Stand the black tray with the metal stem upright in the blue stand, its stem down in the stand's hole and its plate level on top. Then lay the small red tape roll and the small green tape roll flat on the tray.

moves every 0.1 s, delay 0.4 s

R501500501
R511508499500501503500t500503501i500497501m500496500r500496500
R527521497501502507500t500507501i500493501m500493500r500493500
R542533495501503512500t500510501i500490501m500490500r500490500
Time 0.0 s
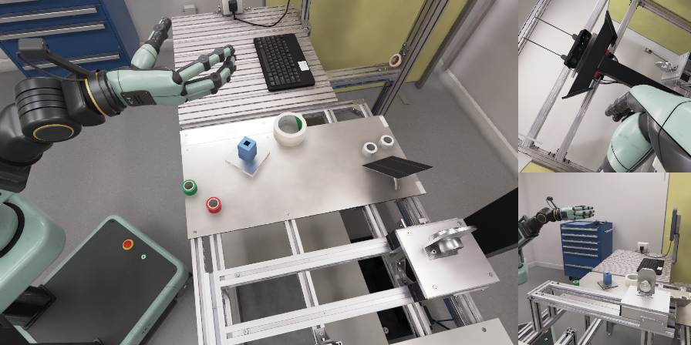C560 R476566344554485583584507447096t515488623i521606624m504606625r487607622e405588314

R551540493501504514500t500511500i500490500m500490500r500490500
R553542493501504515500t500510500i500491500m500489500r500490500
R553543493501504515500t500510500i500490500m500489500r500490500
R553543493501504515500t500510500i500490500m500489500r500489500
R553543492501505515500t500511500i500489500m500490500r500489500
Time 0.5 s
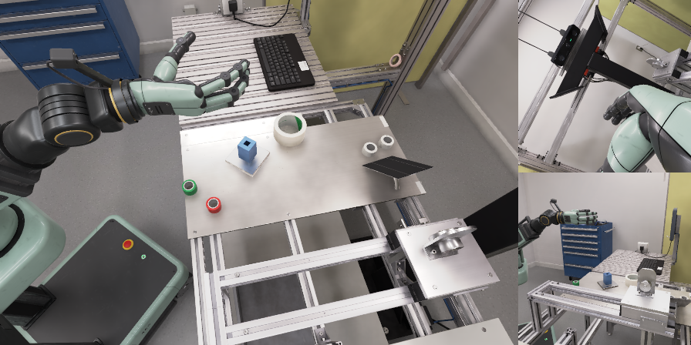C560 R488575342557490581582516445082t515499624i521594626m504596625r488596622e414591314

R554542492501505515500t500511500i500489500m500490500r500489500
R554542493501505515500t500510500i500489500m500489500r500490500
R554542493501504515500t500509500i500495500m500495500r500495500
R553542493501504515500t500502500i500496500m500495500r500495500
R553542493501504515500t500503500
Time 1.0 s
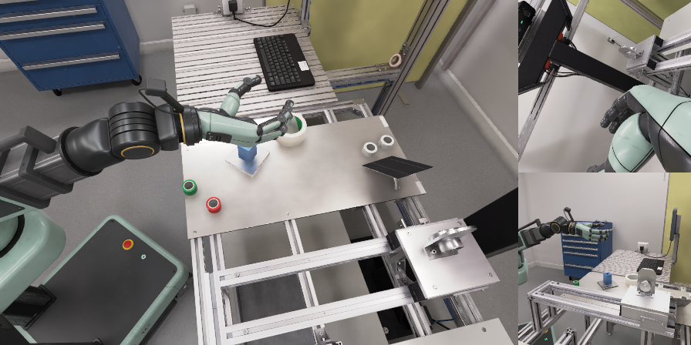C560 R510593339563500578573534441048t515515624i521578626m504579625r488578622e434596314

R553543493501505516500t500503499i500496499
R554542493501505515500t501514497i500491498m500496499
R554542493501505515500t500499500i500499500m500499500
R554542493501504515500t500497501i500503501m500501500
R554542493501504515500
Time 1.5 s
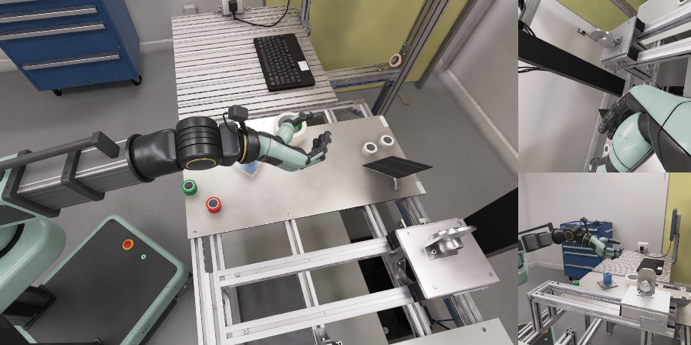C560 R535614335566514574559551438030t515524624i521569625m504570625r488570622e456601314

R554542493501504515500m500501500
R553542492501504515500
R553542492501504515500
R553542492501504515500
R552540493501504515500
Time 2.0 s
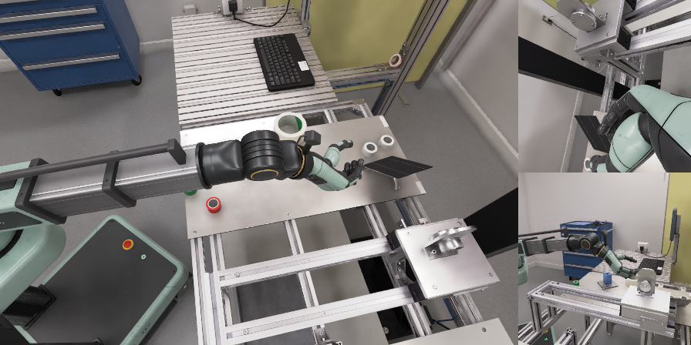C560 R555630332566525571545562436031t515524624i521570626m504570625r488570622e482607313

R548537494500504514500
R536528496500503510500
R521516498
hold
hold
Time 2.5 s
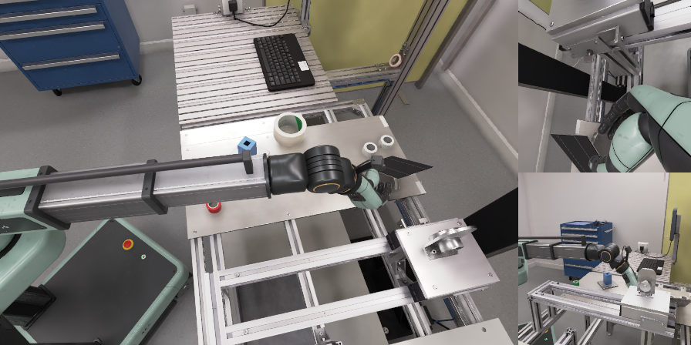C560 R578649328563538567526572435031t515524624i521570626m504570625r488570622e509613312

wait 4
R500498501
hold
hold
hold
R505503508t500502500i500497500m500498500r500498500
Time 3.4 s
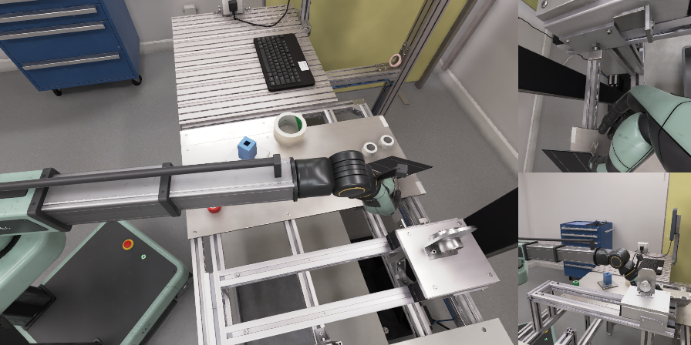C560 R582652328563540567523572435031t515524624i521570626m504570625r488570622e516615312

R512506515t500505500i500494500m500495500r500495500
R517510521t500505500i500494500r500495500
R518511522t500505500i500496500m500495500r500495500
R518511521t500502500m500499500
R518511520t500507498i500495498m500498499
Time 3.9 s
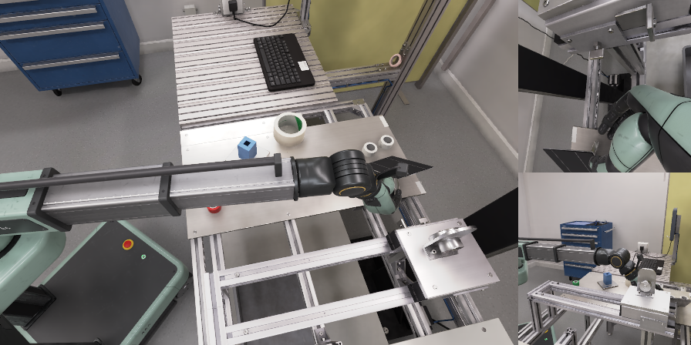C560 R583653330563540567523572435027t515526624i521567626m504568625r488568622e518616314

R517510519t500501500i500499500m500499500
R514509517t500503499i500497499r500496500
R510506511t500498501i500501501r500498500
R505503506t500502500i500497500m500497500r500496500
R503501503t500502501i500497501m500495500r500495500
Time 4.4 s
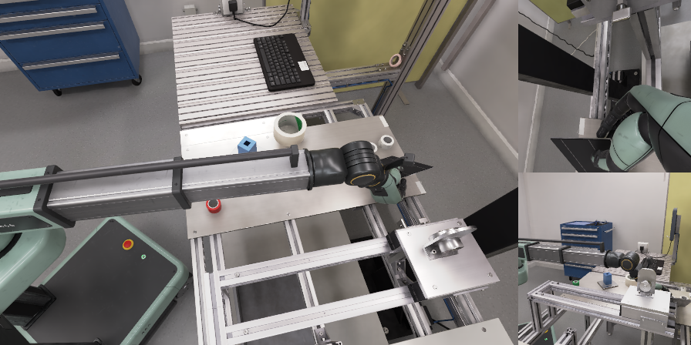C560 R591658338562540567523572435014t515533623i521561625m504563625r488563622e525620321

Rt500504500i500495500m500495500r500495500
Rt500504500i500495500m500495500r500494500
Rt500504500i500494500m500495500r500494500
Rt500504500i500494500m500495500
R500499501t499504500m500495500r500499499
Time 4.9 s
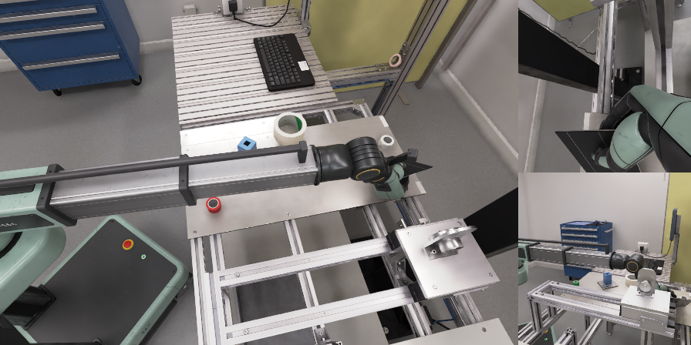C560 R594659341563540567523572435007t515535624i521557626m504558625r488556622e528622324

Rt500504498i500496498m500500499r500498499
Rt501510496i499494497m500499498
R497491501501500501500t502515494i499492496m500498498
R493477501503499501500t502515494i499491496r501497499
R488463502505498501500m500497499
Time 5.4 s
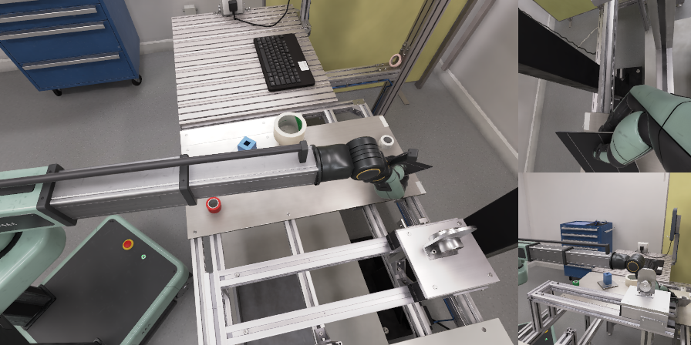C560 R594659341563540567523572435000t515537625i521552626m504553625r487552622e528622324

R484453503506497501500
R476453504507497502500t501514495i499490496
R466458506508497502500
R454469509509496502500
R444479511509496501500
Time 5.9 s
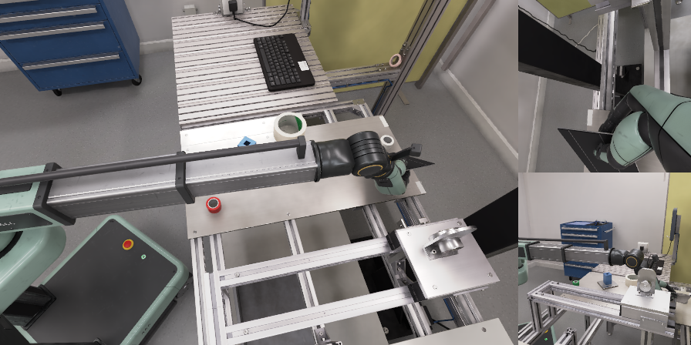C560 R590648342561538570523576439000t515539624i521552625m504552624r488551622e526614323

R438489512508496501500
R435495513508496502500
R435499513508497502500
R435500513508497502500
R435501512508497502500
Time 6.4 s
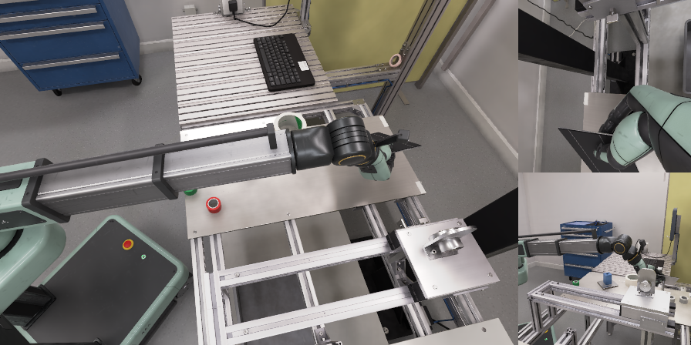C560 R572638346557531576524583449000t515539624i520552625m504552624r488551622e509604320

R434501513508496502500
R434501513508496502500
R434501513507496502500
R435501513507496501500
R435501513508496501500
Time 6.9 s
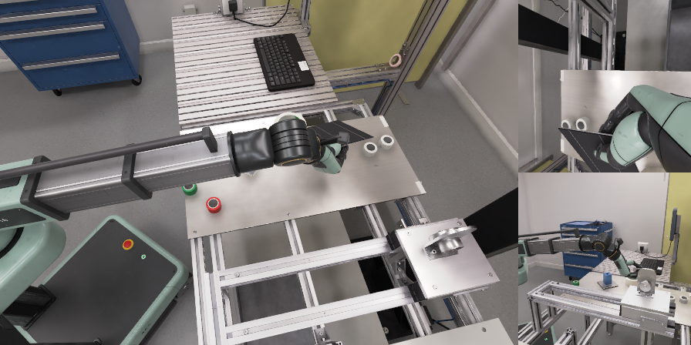C560 R545637351553523582523588459000t515539624i520552625m504552624r488551622e484606320

R435501513508496502500
R435501513508496502500
R435501513507497502500
R435502513508497502500
R438501512507497502500
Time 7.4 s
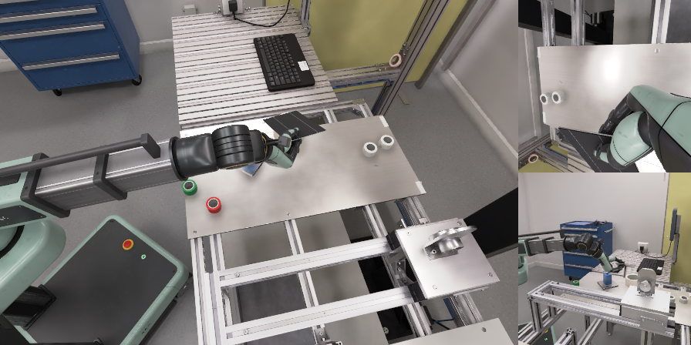C560 R517638357548515586523593471000t515539624i520552625m504552624r488551622e459609319

R445501511507497502500
R459500508505497501500
R477500505
R491500502t502514495i500491497r500499500
hold
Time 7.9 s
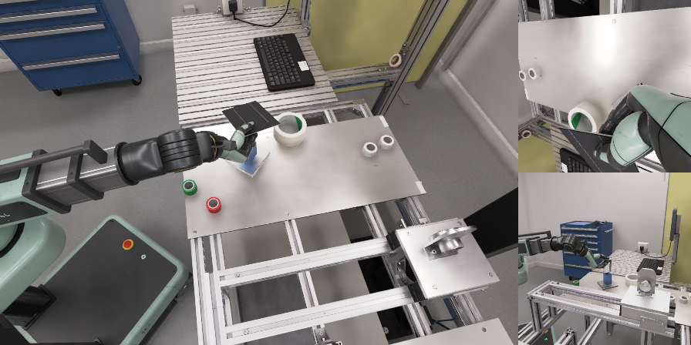C560 R491638362544507589522596481000t515539624i520552625m504552624r488551622e435613319

hold
hold
hold
hold
hold
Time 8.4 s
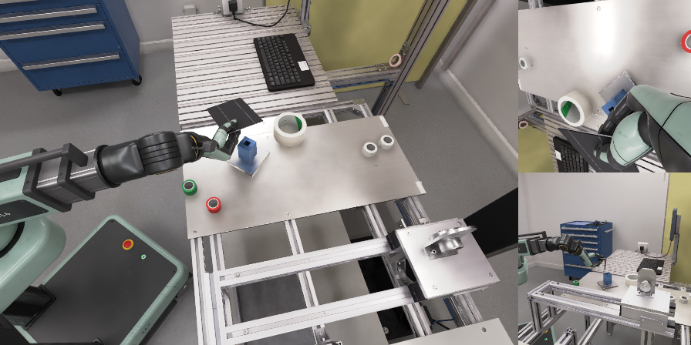C560 R485638363543505590522596484000t515538624i521552626m504552624r488552622e430614319

R501501500
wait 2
R500499501
R500499501
hold
R506501498501500502500
R516504493501501505500
R523507491502501506500
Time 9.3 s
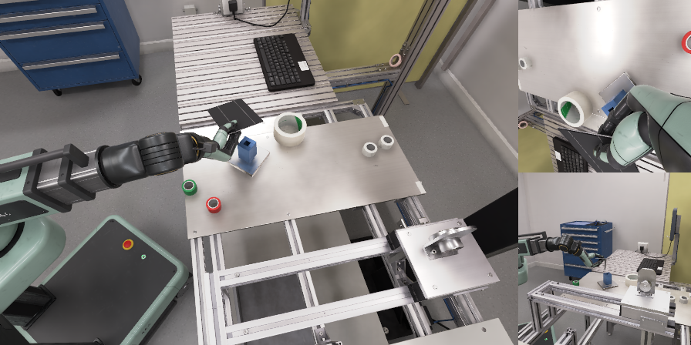C560 R485638363543505590522596484000t515538624i521552626m504552624r488552622e430614319

R521510491501501506500
R514510496
R506509500m501497498r500497499
R502508502501500501500
R500508502503500501500
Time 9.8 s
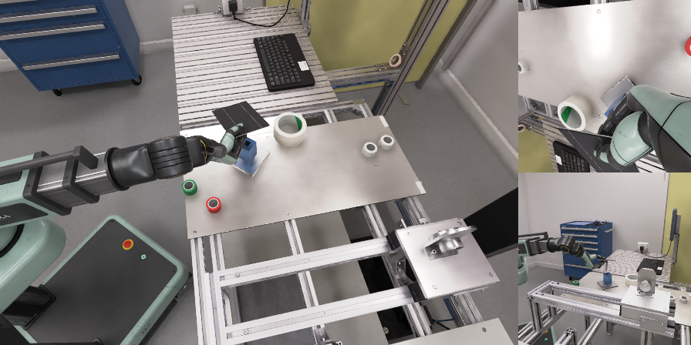C560 R492641360543507590516598485000t515538624i521552626m504552624r488552622e437615317

R500508500505500501500
R501509496509500502500
R501509493511500502500
R502510492512500503500
R501508494510500502500
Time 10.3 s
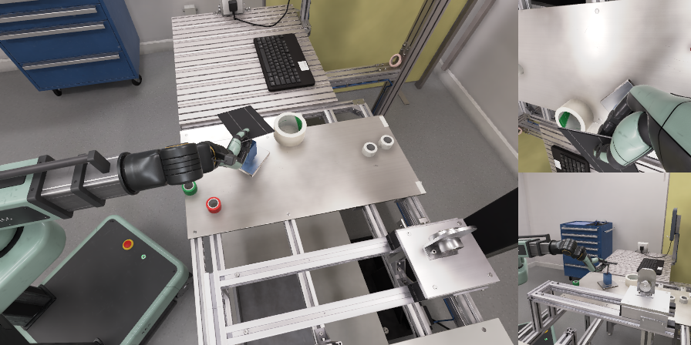C560 R493644360543505590514598488000t515538624i521552626m505552624r487551622e439618316

R501505496
hold
hold
hold
R501505497505500501500
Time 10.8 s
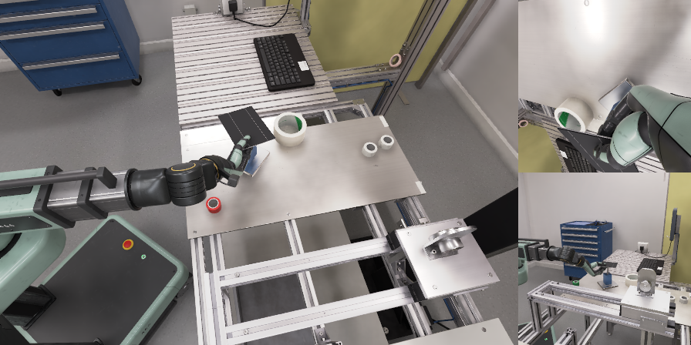C560 R493648358543493590511599502000t515538624i521552626m505552624r487551622e440625311

R501511494509500502500
R502519493510500502500
R501522494509500502500
R501526497
R500527498
R500524500
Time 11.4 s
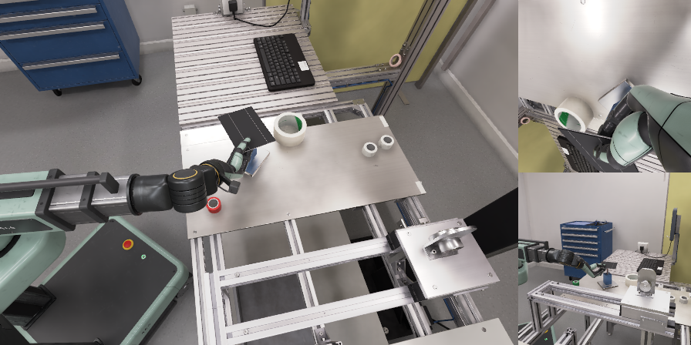C560 R493650356543487589510599510000t515538624i521552626m505552624r487551622e440630308

R500519500
R500512501
hold
Rt503515495i499492497m500498500r501497499
hold
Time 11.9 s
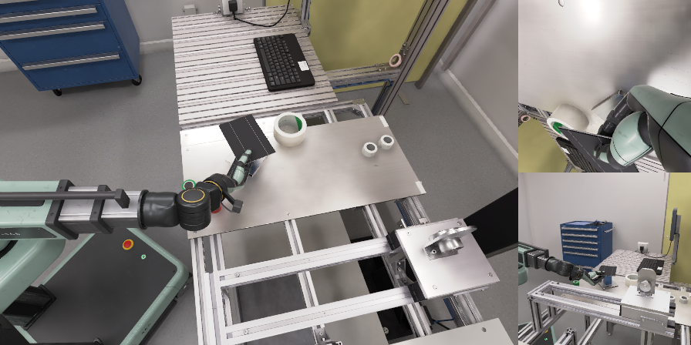C560 R493661355543483588509598515000t515538624i521552626m505552624r487551622e441639307

hold
hold
R500499500t501508497i500496498m500499499r500499499
R501498500t500500499i501500500m500500499r499500500
Rt500499500i500501500m500501500r500501500
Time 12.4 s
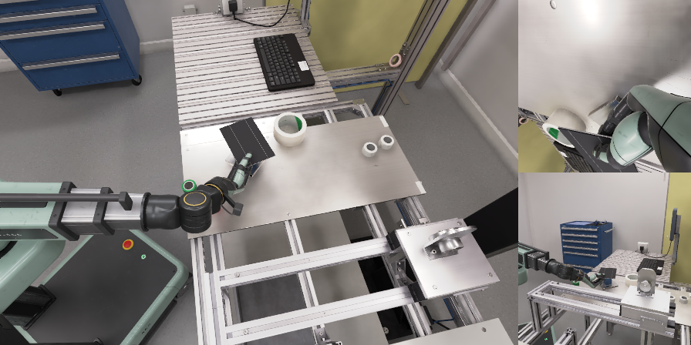C560 R493662355543483588509599514000t516538624i521552626m505552624r488551622e441641307

hold
R500499501t500499500i499501500m500501500r500501500
Ri500501500m500502500r500502500
Rt500495500i500505500m500505501r500505500
Rt500493500i500511500m500509501r501508499
Rt500490500i500513500m500512501r500512500
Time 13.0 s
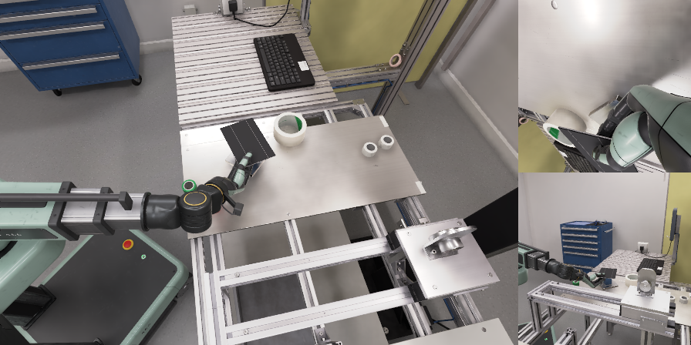C560 R494662355543483588509599514003t516536624i521554626m505553624r487552622e441640307

Rt500491500i500512500m500511500r500509499
Rr500510500
Rt499498500i500503500m499504500
hold
R494499495497500501500
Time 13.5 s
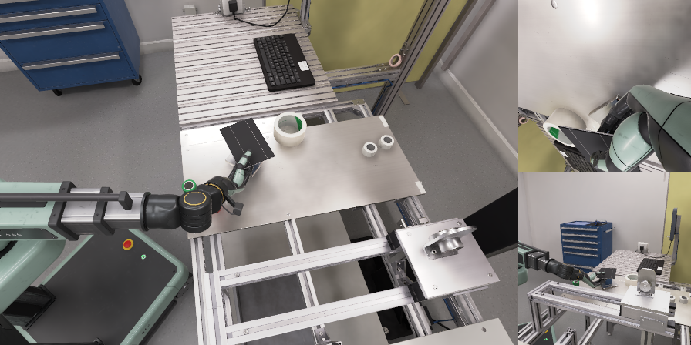C560 R494662355543483588509599514026t516526624i521567626m505566625r488564622e441640307

R483497486491500504500
R471495476485500507500
R462494470481500509500
R464494471479500508500t500497500i500503500m500503500r500503500
R472495477477498504500t500494500i500506500m500506500r500507500
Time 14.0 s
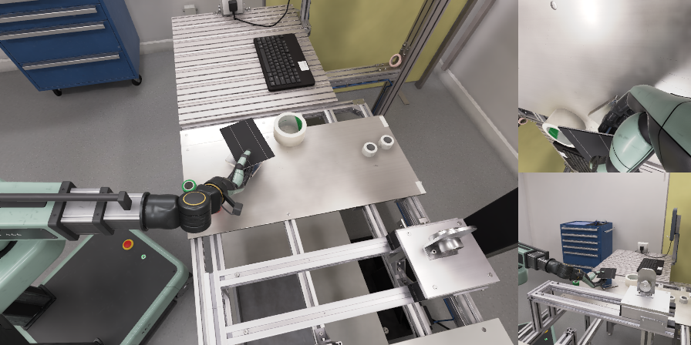C560 R492662353544486589508599511032t515523624i521570626m504570625r488570622e439639306

R482497484476497501500t500491500i500509500m500509500r500509500
R488498489475496499500t500489500i500510500m500510500r500510500
R491498491476496498500
R492497492476496497500
R492498492476496497500
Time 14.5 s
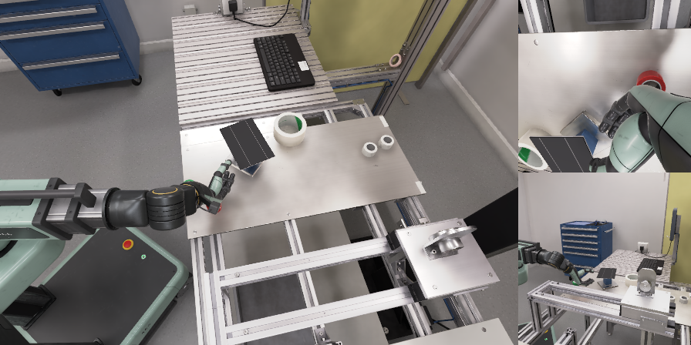C560 R478661342542520589500598478047t515516624i521578626m504578625r488578622e429626304

R492498492476496497500
R492498493475496498500
R491498493475496498500
R492498493476496498500
R491498493476496497500
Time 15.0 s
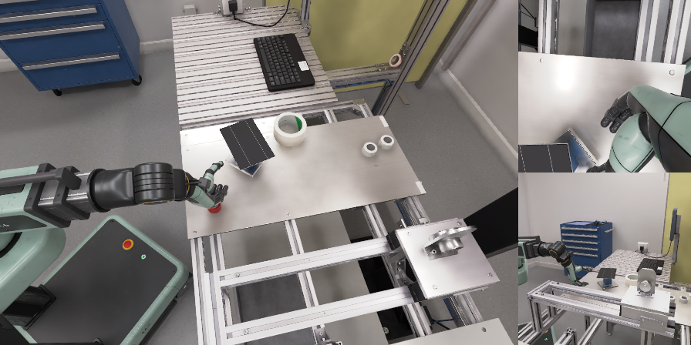C560 R475661338539545580505586449058t515510624i521583626m504583625r488583622e426618310

R492499494476495497500
R491499494476495497500
R492499494476496498500
R492499494476496497500
R492499494476496497500
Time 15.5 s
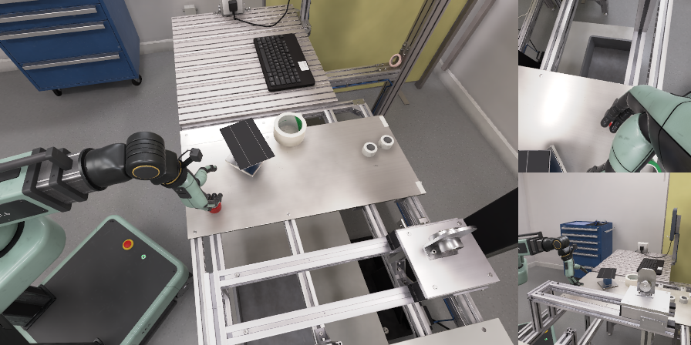C560 R471662334536569562511563423058t515510624i521583626m504583625r488584622e422614320

R491500494476496497500
R491500494476496498500
R491500494476496498500
R492500495477496498500
R492500495478496497500
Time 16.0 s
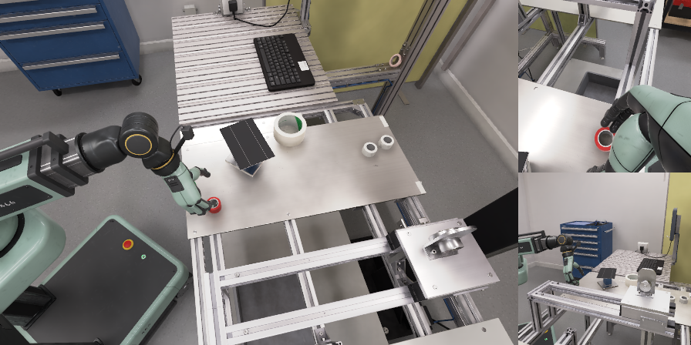C560 R467662330536586537519533407058t515510624i521583626m504583625r488584622e417615329

R494500497483497498500
hold
hold
R500500500499500500500
hold
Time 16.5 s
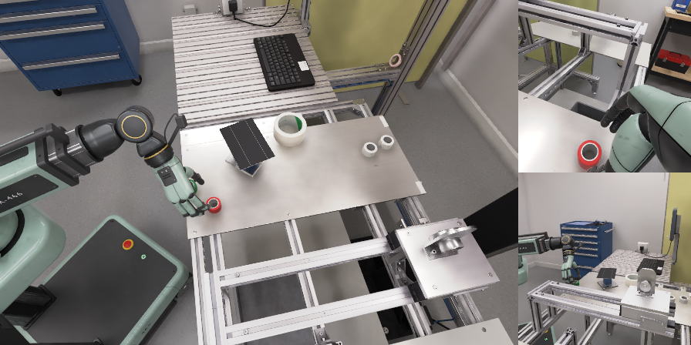C560 R464662327537592510525501403058t515510624i521583626m504583625r488584622e412620337

hold
R504510500
R508521500
R511528501
R511528502
R510525502
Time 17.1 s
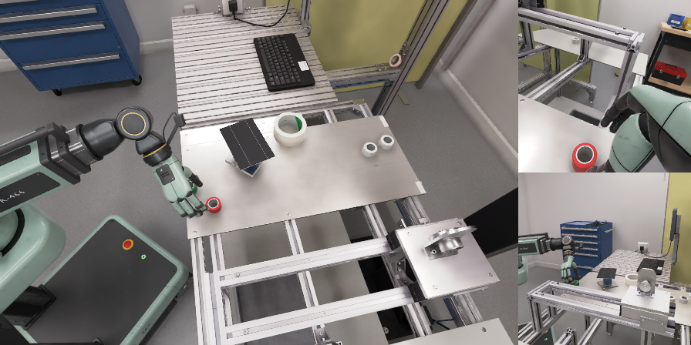C560 R464664327538592507525498403058t515510624i521583626m504583625r488584622e412621338

R509521502t500503500i500499500m500498500r500498500
R506514501t500507500i500495500m500495500r500495500
R504508501t500510500i500492500m500492500r500492500
R502504501t500511500i500490500m500490500r500490500
Rt500510500m500489500r500489500
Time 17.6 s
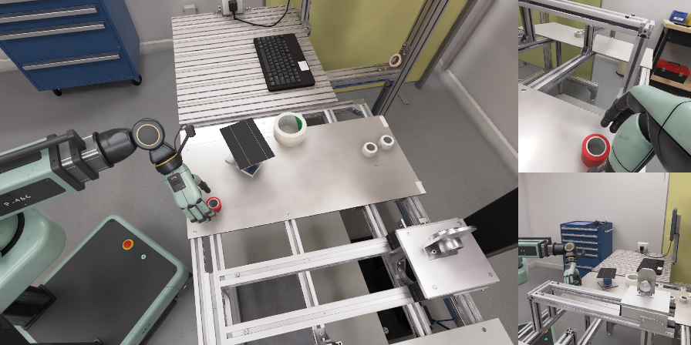C560 R468674327538592507525497403057t515511624i521583626m504583625r488583622e416629338

Rt500503500i500494500m500495500r500495500
Rt500499500i500497500m501500500r500496500
Rt501506499i500495499m501499499r500497500
Rt501513497i500493498m500498499
Rt501515497i500492498m500497499
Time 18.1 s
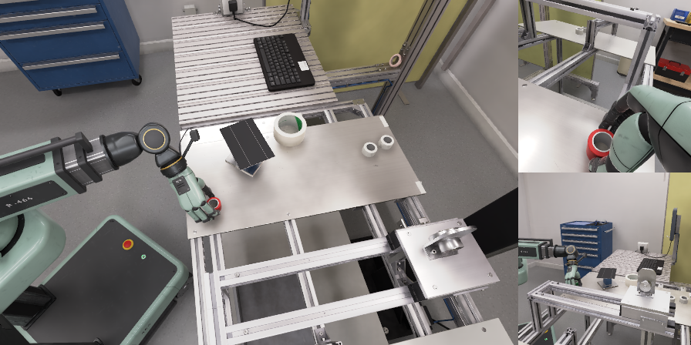C560 R469676327538592507525498403036t515521625i521573626m504571626r488570622e417631339

Rt501512497i499493498
R501492501t501510498m500496499r500498500
R502476502
R507460507500499500500i500492499
R513448514500497500500
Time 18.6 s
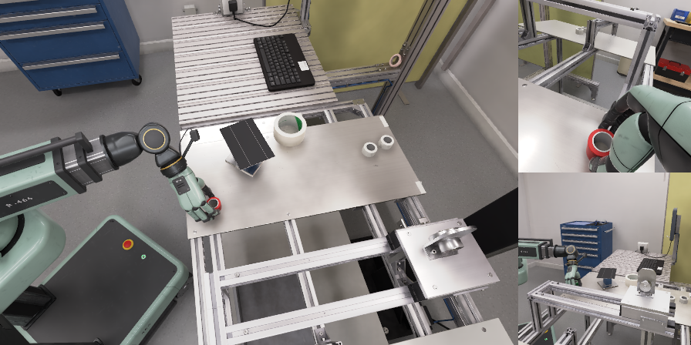C560 R469676327537592507525498403034t515523624i521572625m504571625r488567622e417631339

R520445522500496500500t501511498
R526447530500495500500t501513497i499491498m500496499
R533457537500494500500t501514497i499490498m500495499
R539471544500493499500
R542485548500492499500
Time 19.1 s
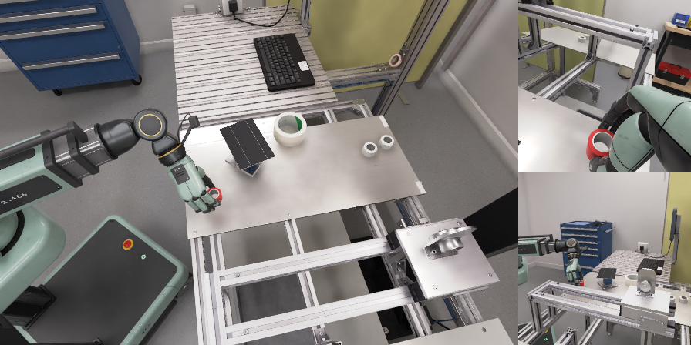C560 R472661331537593508527498404034t515522624i521572626m504571625r488565622e420619341

R543496548500492499500
R539502544500493500500
R532504536500494500500
R522503525
R512501514
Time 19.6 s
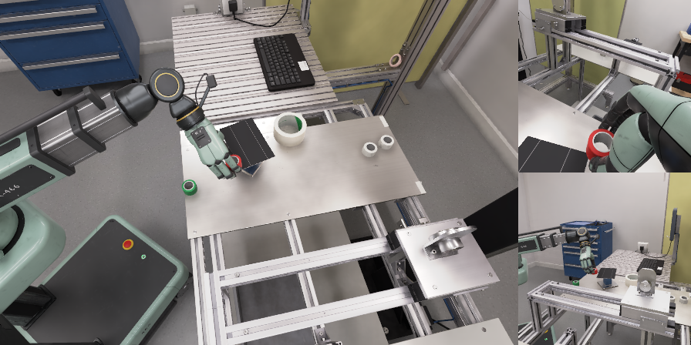C560 R489650350536592512537497407034t515522624i521572626m503571625r488565622e434609355

hold
hold
R500500500
hold
hold
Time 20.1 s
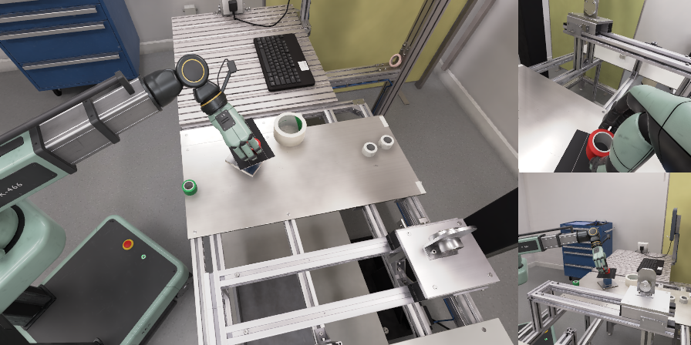C560 R496651358536592513541497409034t515522624i521572626m503571625r488565622e442610363

hold
R500504500
R500509500
R500513500
R500514501t500511498i500493499m501496499
R500510501t500504500i500497500m500499500
R500506501t500499500i500501500m500501500
Rr500501500
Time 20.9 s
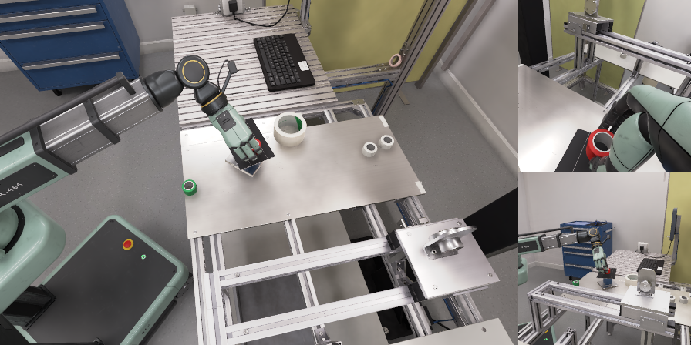C560 R496653358536592514541497409034t515522624i521572626m503571625r488565622e442612362

R500500500t500499500i500501500m500501500r500502500
Ri500501500m500501500
Rt500497500i500503500m500503500r500504500
Rt500494500i500506500m500507500r500509500
Rt500491500i500508500m500509500r500513500
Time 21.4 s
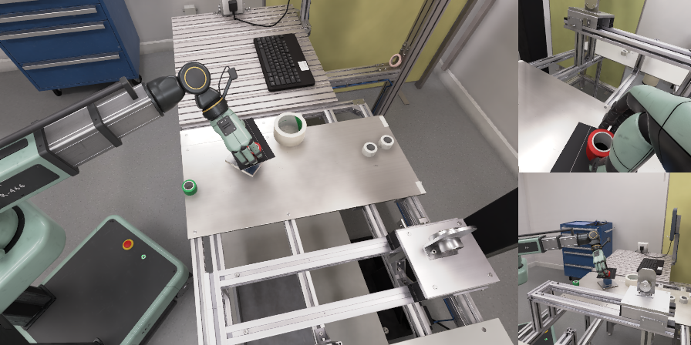C560 R496656358536592514541497409037t515521624i521573626m504572626r488565622e442614363

Rt500492500i500507500m500508500r500514500
hold
hold
R500486500
R497475499
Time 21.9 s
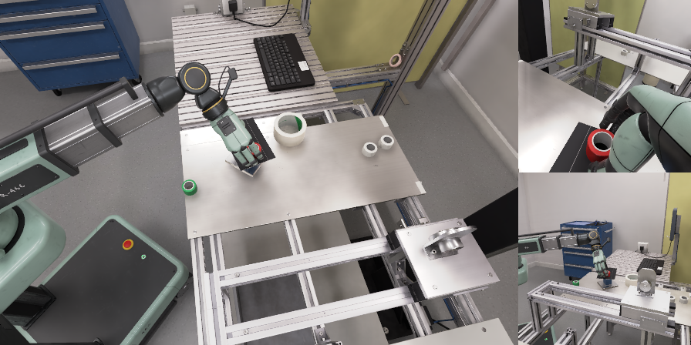C560 R496656358536592514541497409055t515512624i521582626m503582626r488580622e442614363

R485474496500504500500
R470484491499507500500
R456499487499511500500
R448509485498513500500
R444516484498514501500
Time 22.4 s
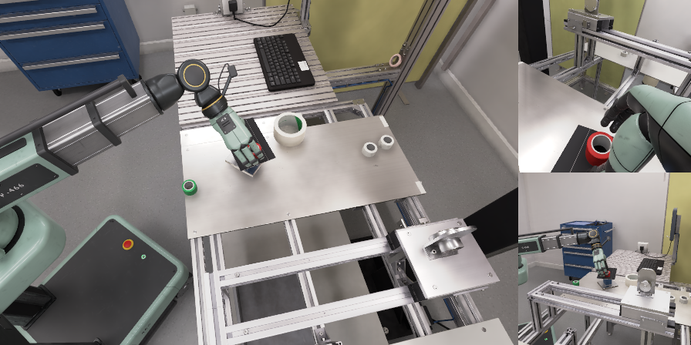C560 R495650358536592513540497409059t515510624i521583626m503583626r488584622e441609362

R443518484498514501500
R443519483498514501500
R444519483498514501500
R445519483498514501500
R447517484498513501500
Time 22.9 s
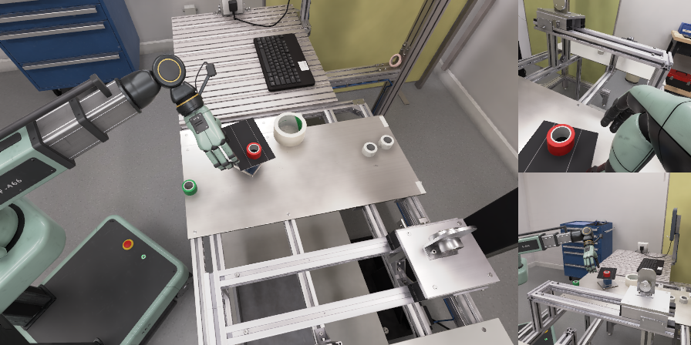C560 R477652352537593506526496403059t515510624i521583626m503583626r488584622e425612361

R453515486499512501500
R462512489499510501500
R476508493
hold
hold
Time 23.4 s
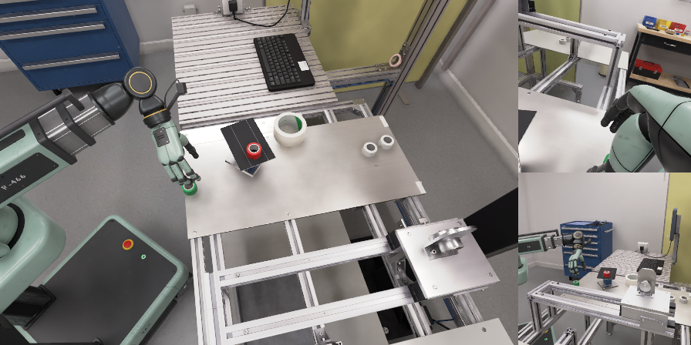C560 R452660344537593496505493400059t515510624i521583626m503583626r488584622e409619358

hold
hold
R503511500
R506521499
R509528498
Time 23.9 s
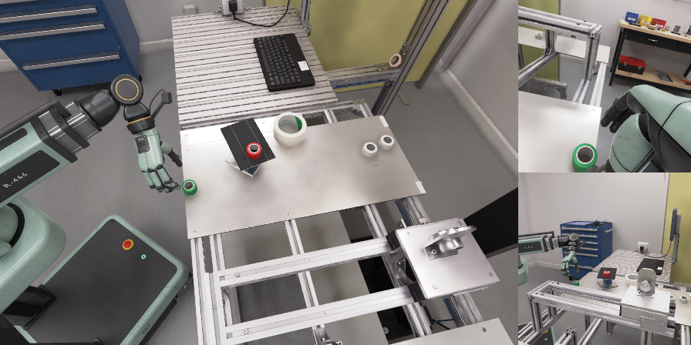C560 R445662343537593493500493400059t515510624i521583626m503583626r488584622e405621357

R510528498
R510525498
R509521499t500503500m501498500r500498500
R506514500t500507500i500496500m501494500r500495500
R504508500t500510500i500493500m500491500r500492500
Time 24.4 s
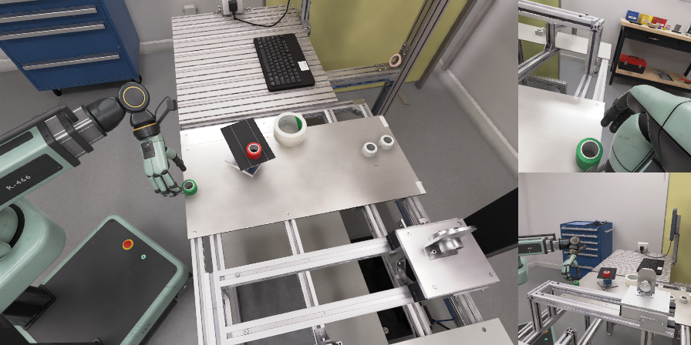C560 R448670342536593493500493400059t515510624i521583626m503583626r488584622e407627357

R502504500t500511500i500490500m500490500r500490500
Rt500510500i500490500r500489500
R501501500t500503500m500494500r500495500
Ri500497499m500499499r500495500
Rt501506498i499494498m500498499r500496500
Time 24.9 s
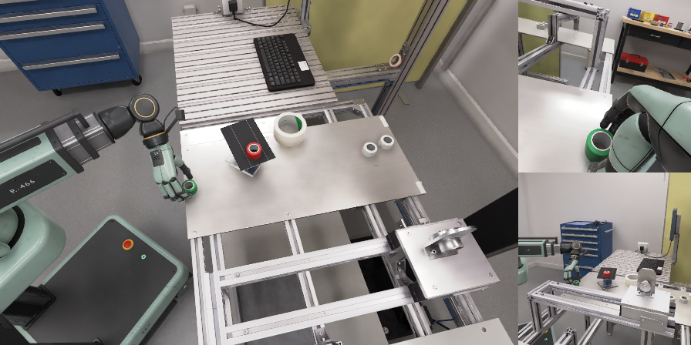C560 R450676342536593493500493400041t515520624i521577626m504574626r488576622e409632357

Rt501513497i499493498m500498499
Rt501515496i500492498m500497499
Rt501514497i500491498m500496499
R501492501r500499500
R502477502i499490498
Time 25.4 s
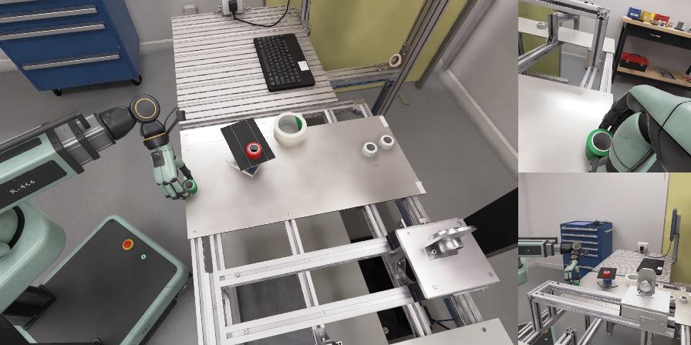C560 R450677342536593493500493400034t515522624i521572625m504571625r488567622e409632357

R507462507500499500500
R514451514500498500500
R522449522500496500500
R529450528500496500500
R534458534500495500500
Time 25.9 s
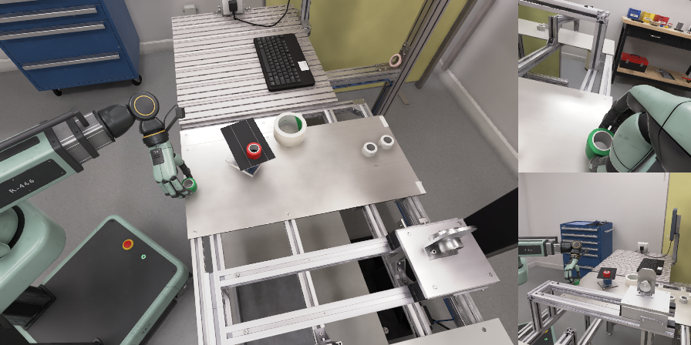C560 R451669343536593494500493400034t515523624i521572625m504571625r488566622e409627357

R539468539500495499500
R543479544499494499500
R545490546499494499500
R546497546500493500500
R544502544500494500500
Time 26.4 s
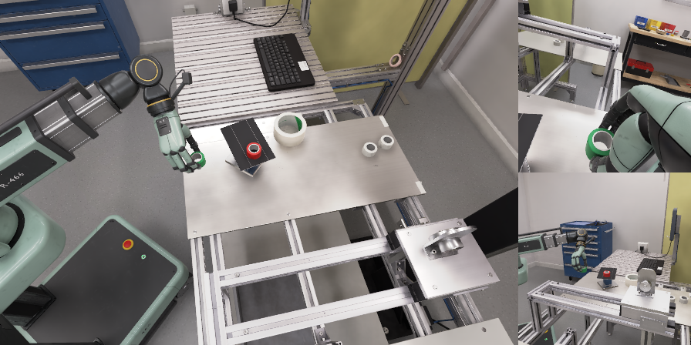C560 R462652354536593496506493400034t515523624i521572625m504571625r488566622e420612367

R539503539501495500500
R532503533500496500500
R523502523500497500500
hold
hold
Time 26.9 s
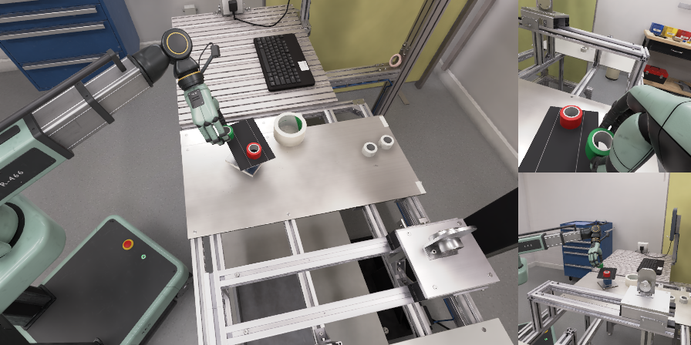C560 R481650372537593498514492401034t515523624i521572625m504571625r488566622e436610383

R501500501501499499500
hold
hold
hold
R500504500
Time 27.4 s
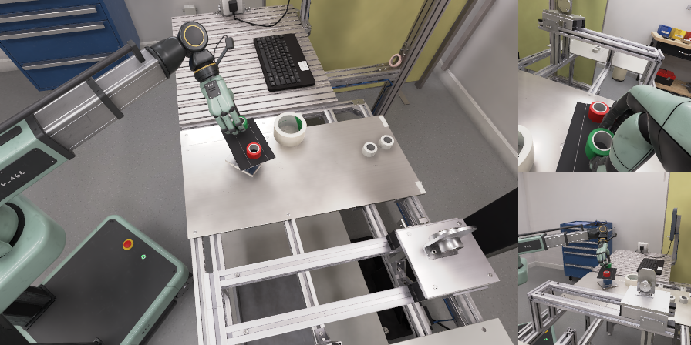C560 R486651378537593499517493402034t515523624i521572625m504571625r488566622e441611388

R500509500
R500513500
R501514500t500510498i500493499m500497499
R501510500t500503500i500498500m500499500
R501506500t500499500i500501500m500501500
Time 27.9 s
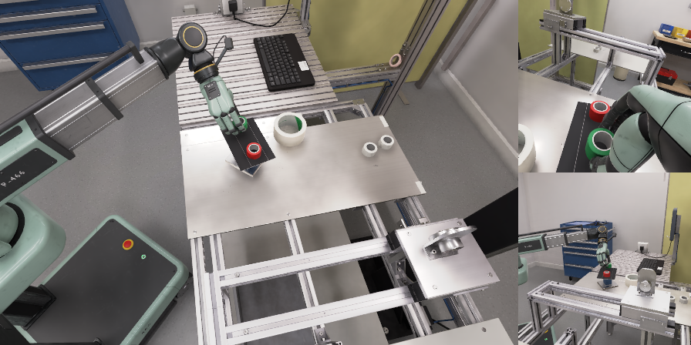C560 R486653378538593500517493402034t515523624i521572625m504571625r488566622e440612388

Rr500501500
R500499500i500501500m500501500r500502500
Rt500499500i500501500m500501500
Rt500497500i500503500m500503500r500504500
Rt500493500i500506500m500507500r500509500
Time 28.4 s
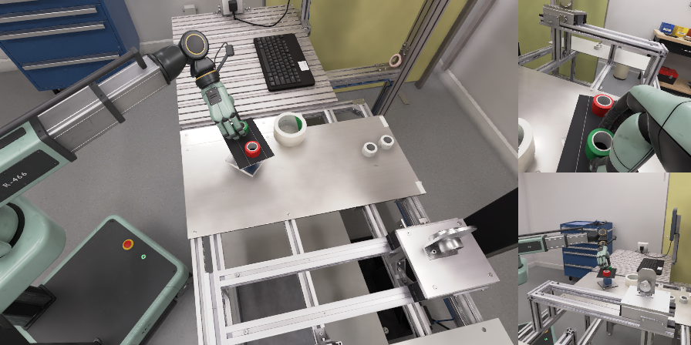C560 R487656378538593500517493402037t515521624i521574625m504572625r488565622e440615388

Rt500490500i500509500m500510500r500513500
Ri500506500r500513500
hold
hold
R500486500
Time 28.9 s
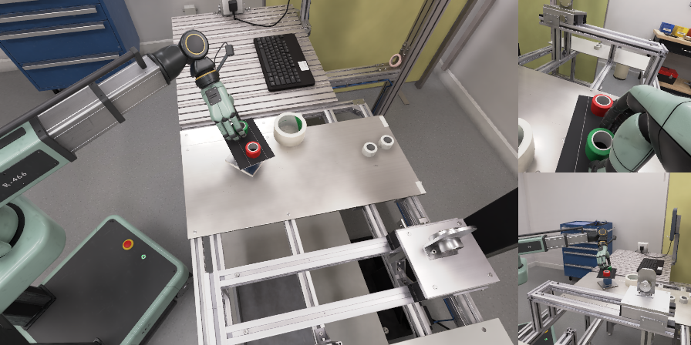C560 R486656378538593500517493402050t514515624i521580626m504579625r488576622e440615388

R498472500t501500500
R492459500500500499500
R484453501500500497500
R475452501500500494500
R470453501500500493500
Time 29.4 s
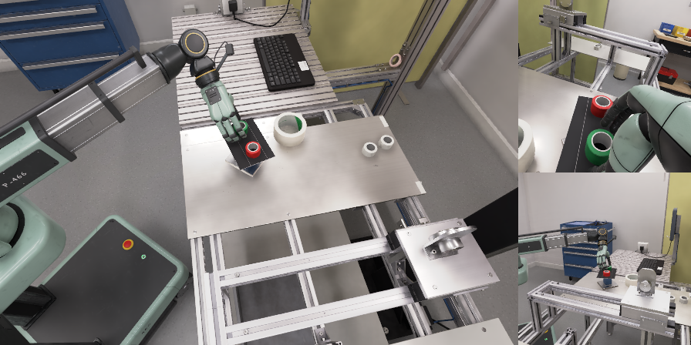C560 R486651378538593500517493402058t515510624i521583625m504583625r488584622e440612388

R472460500499500493500
R478469500500500495500
R487481500
R494491500500500498500
hold
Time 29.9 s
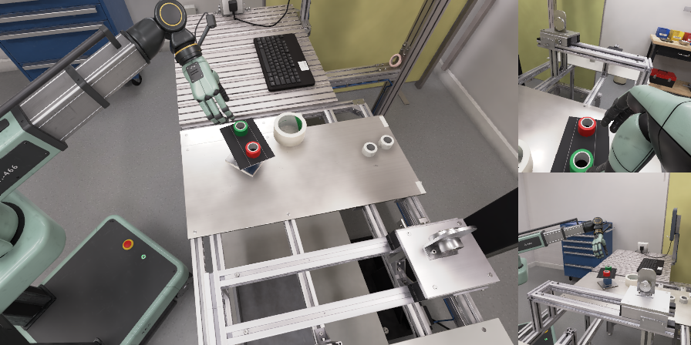C560 R476632378545589500517491402058t515510624i521583625m504583625r488584622e430598388

hold
hold
hold
hold
hold
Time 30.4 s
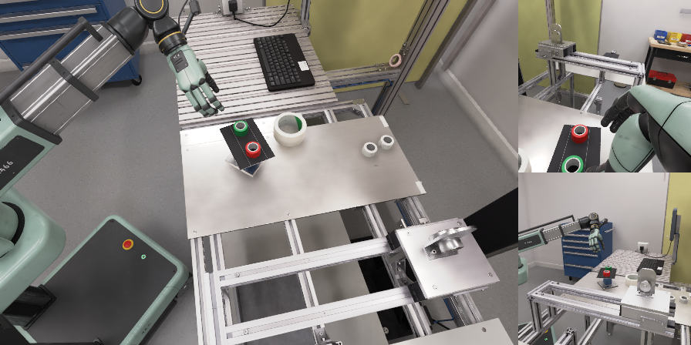C560 R474628378547588500517491402058t515510624i521583625m504583625r488584622e425595387

hold
hold
hold
hold
hold
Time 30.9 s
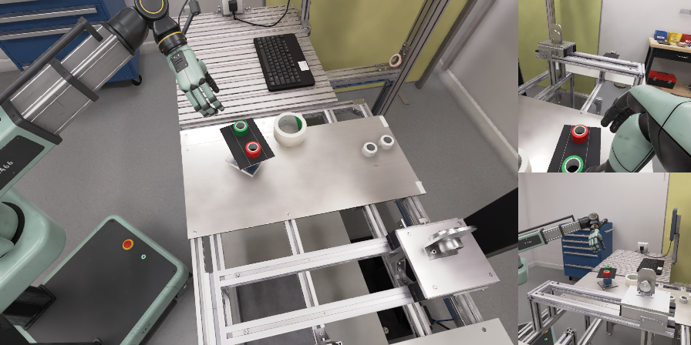C560 R474628378547588500517491402058t515510624i521583625m504583625r488584622e425595387

hold
hold
hold
hold
hold
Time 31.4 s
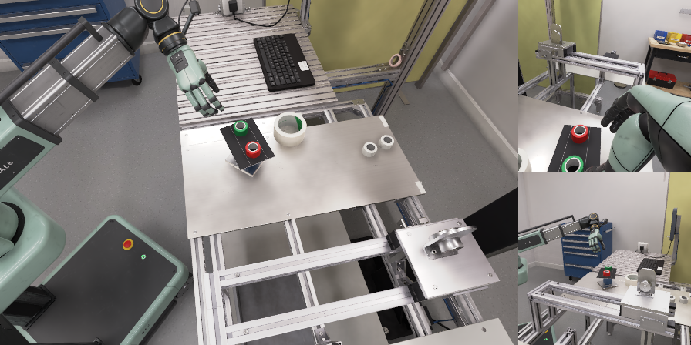C560 R474629378547588500517491402058t515510624i521583625m504583625r488584622e425595387

done
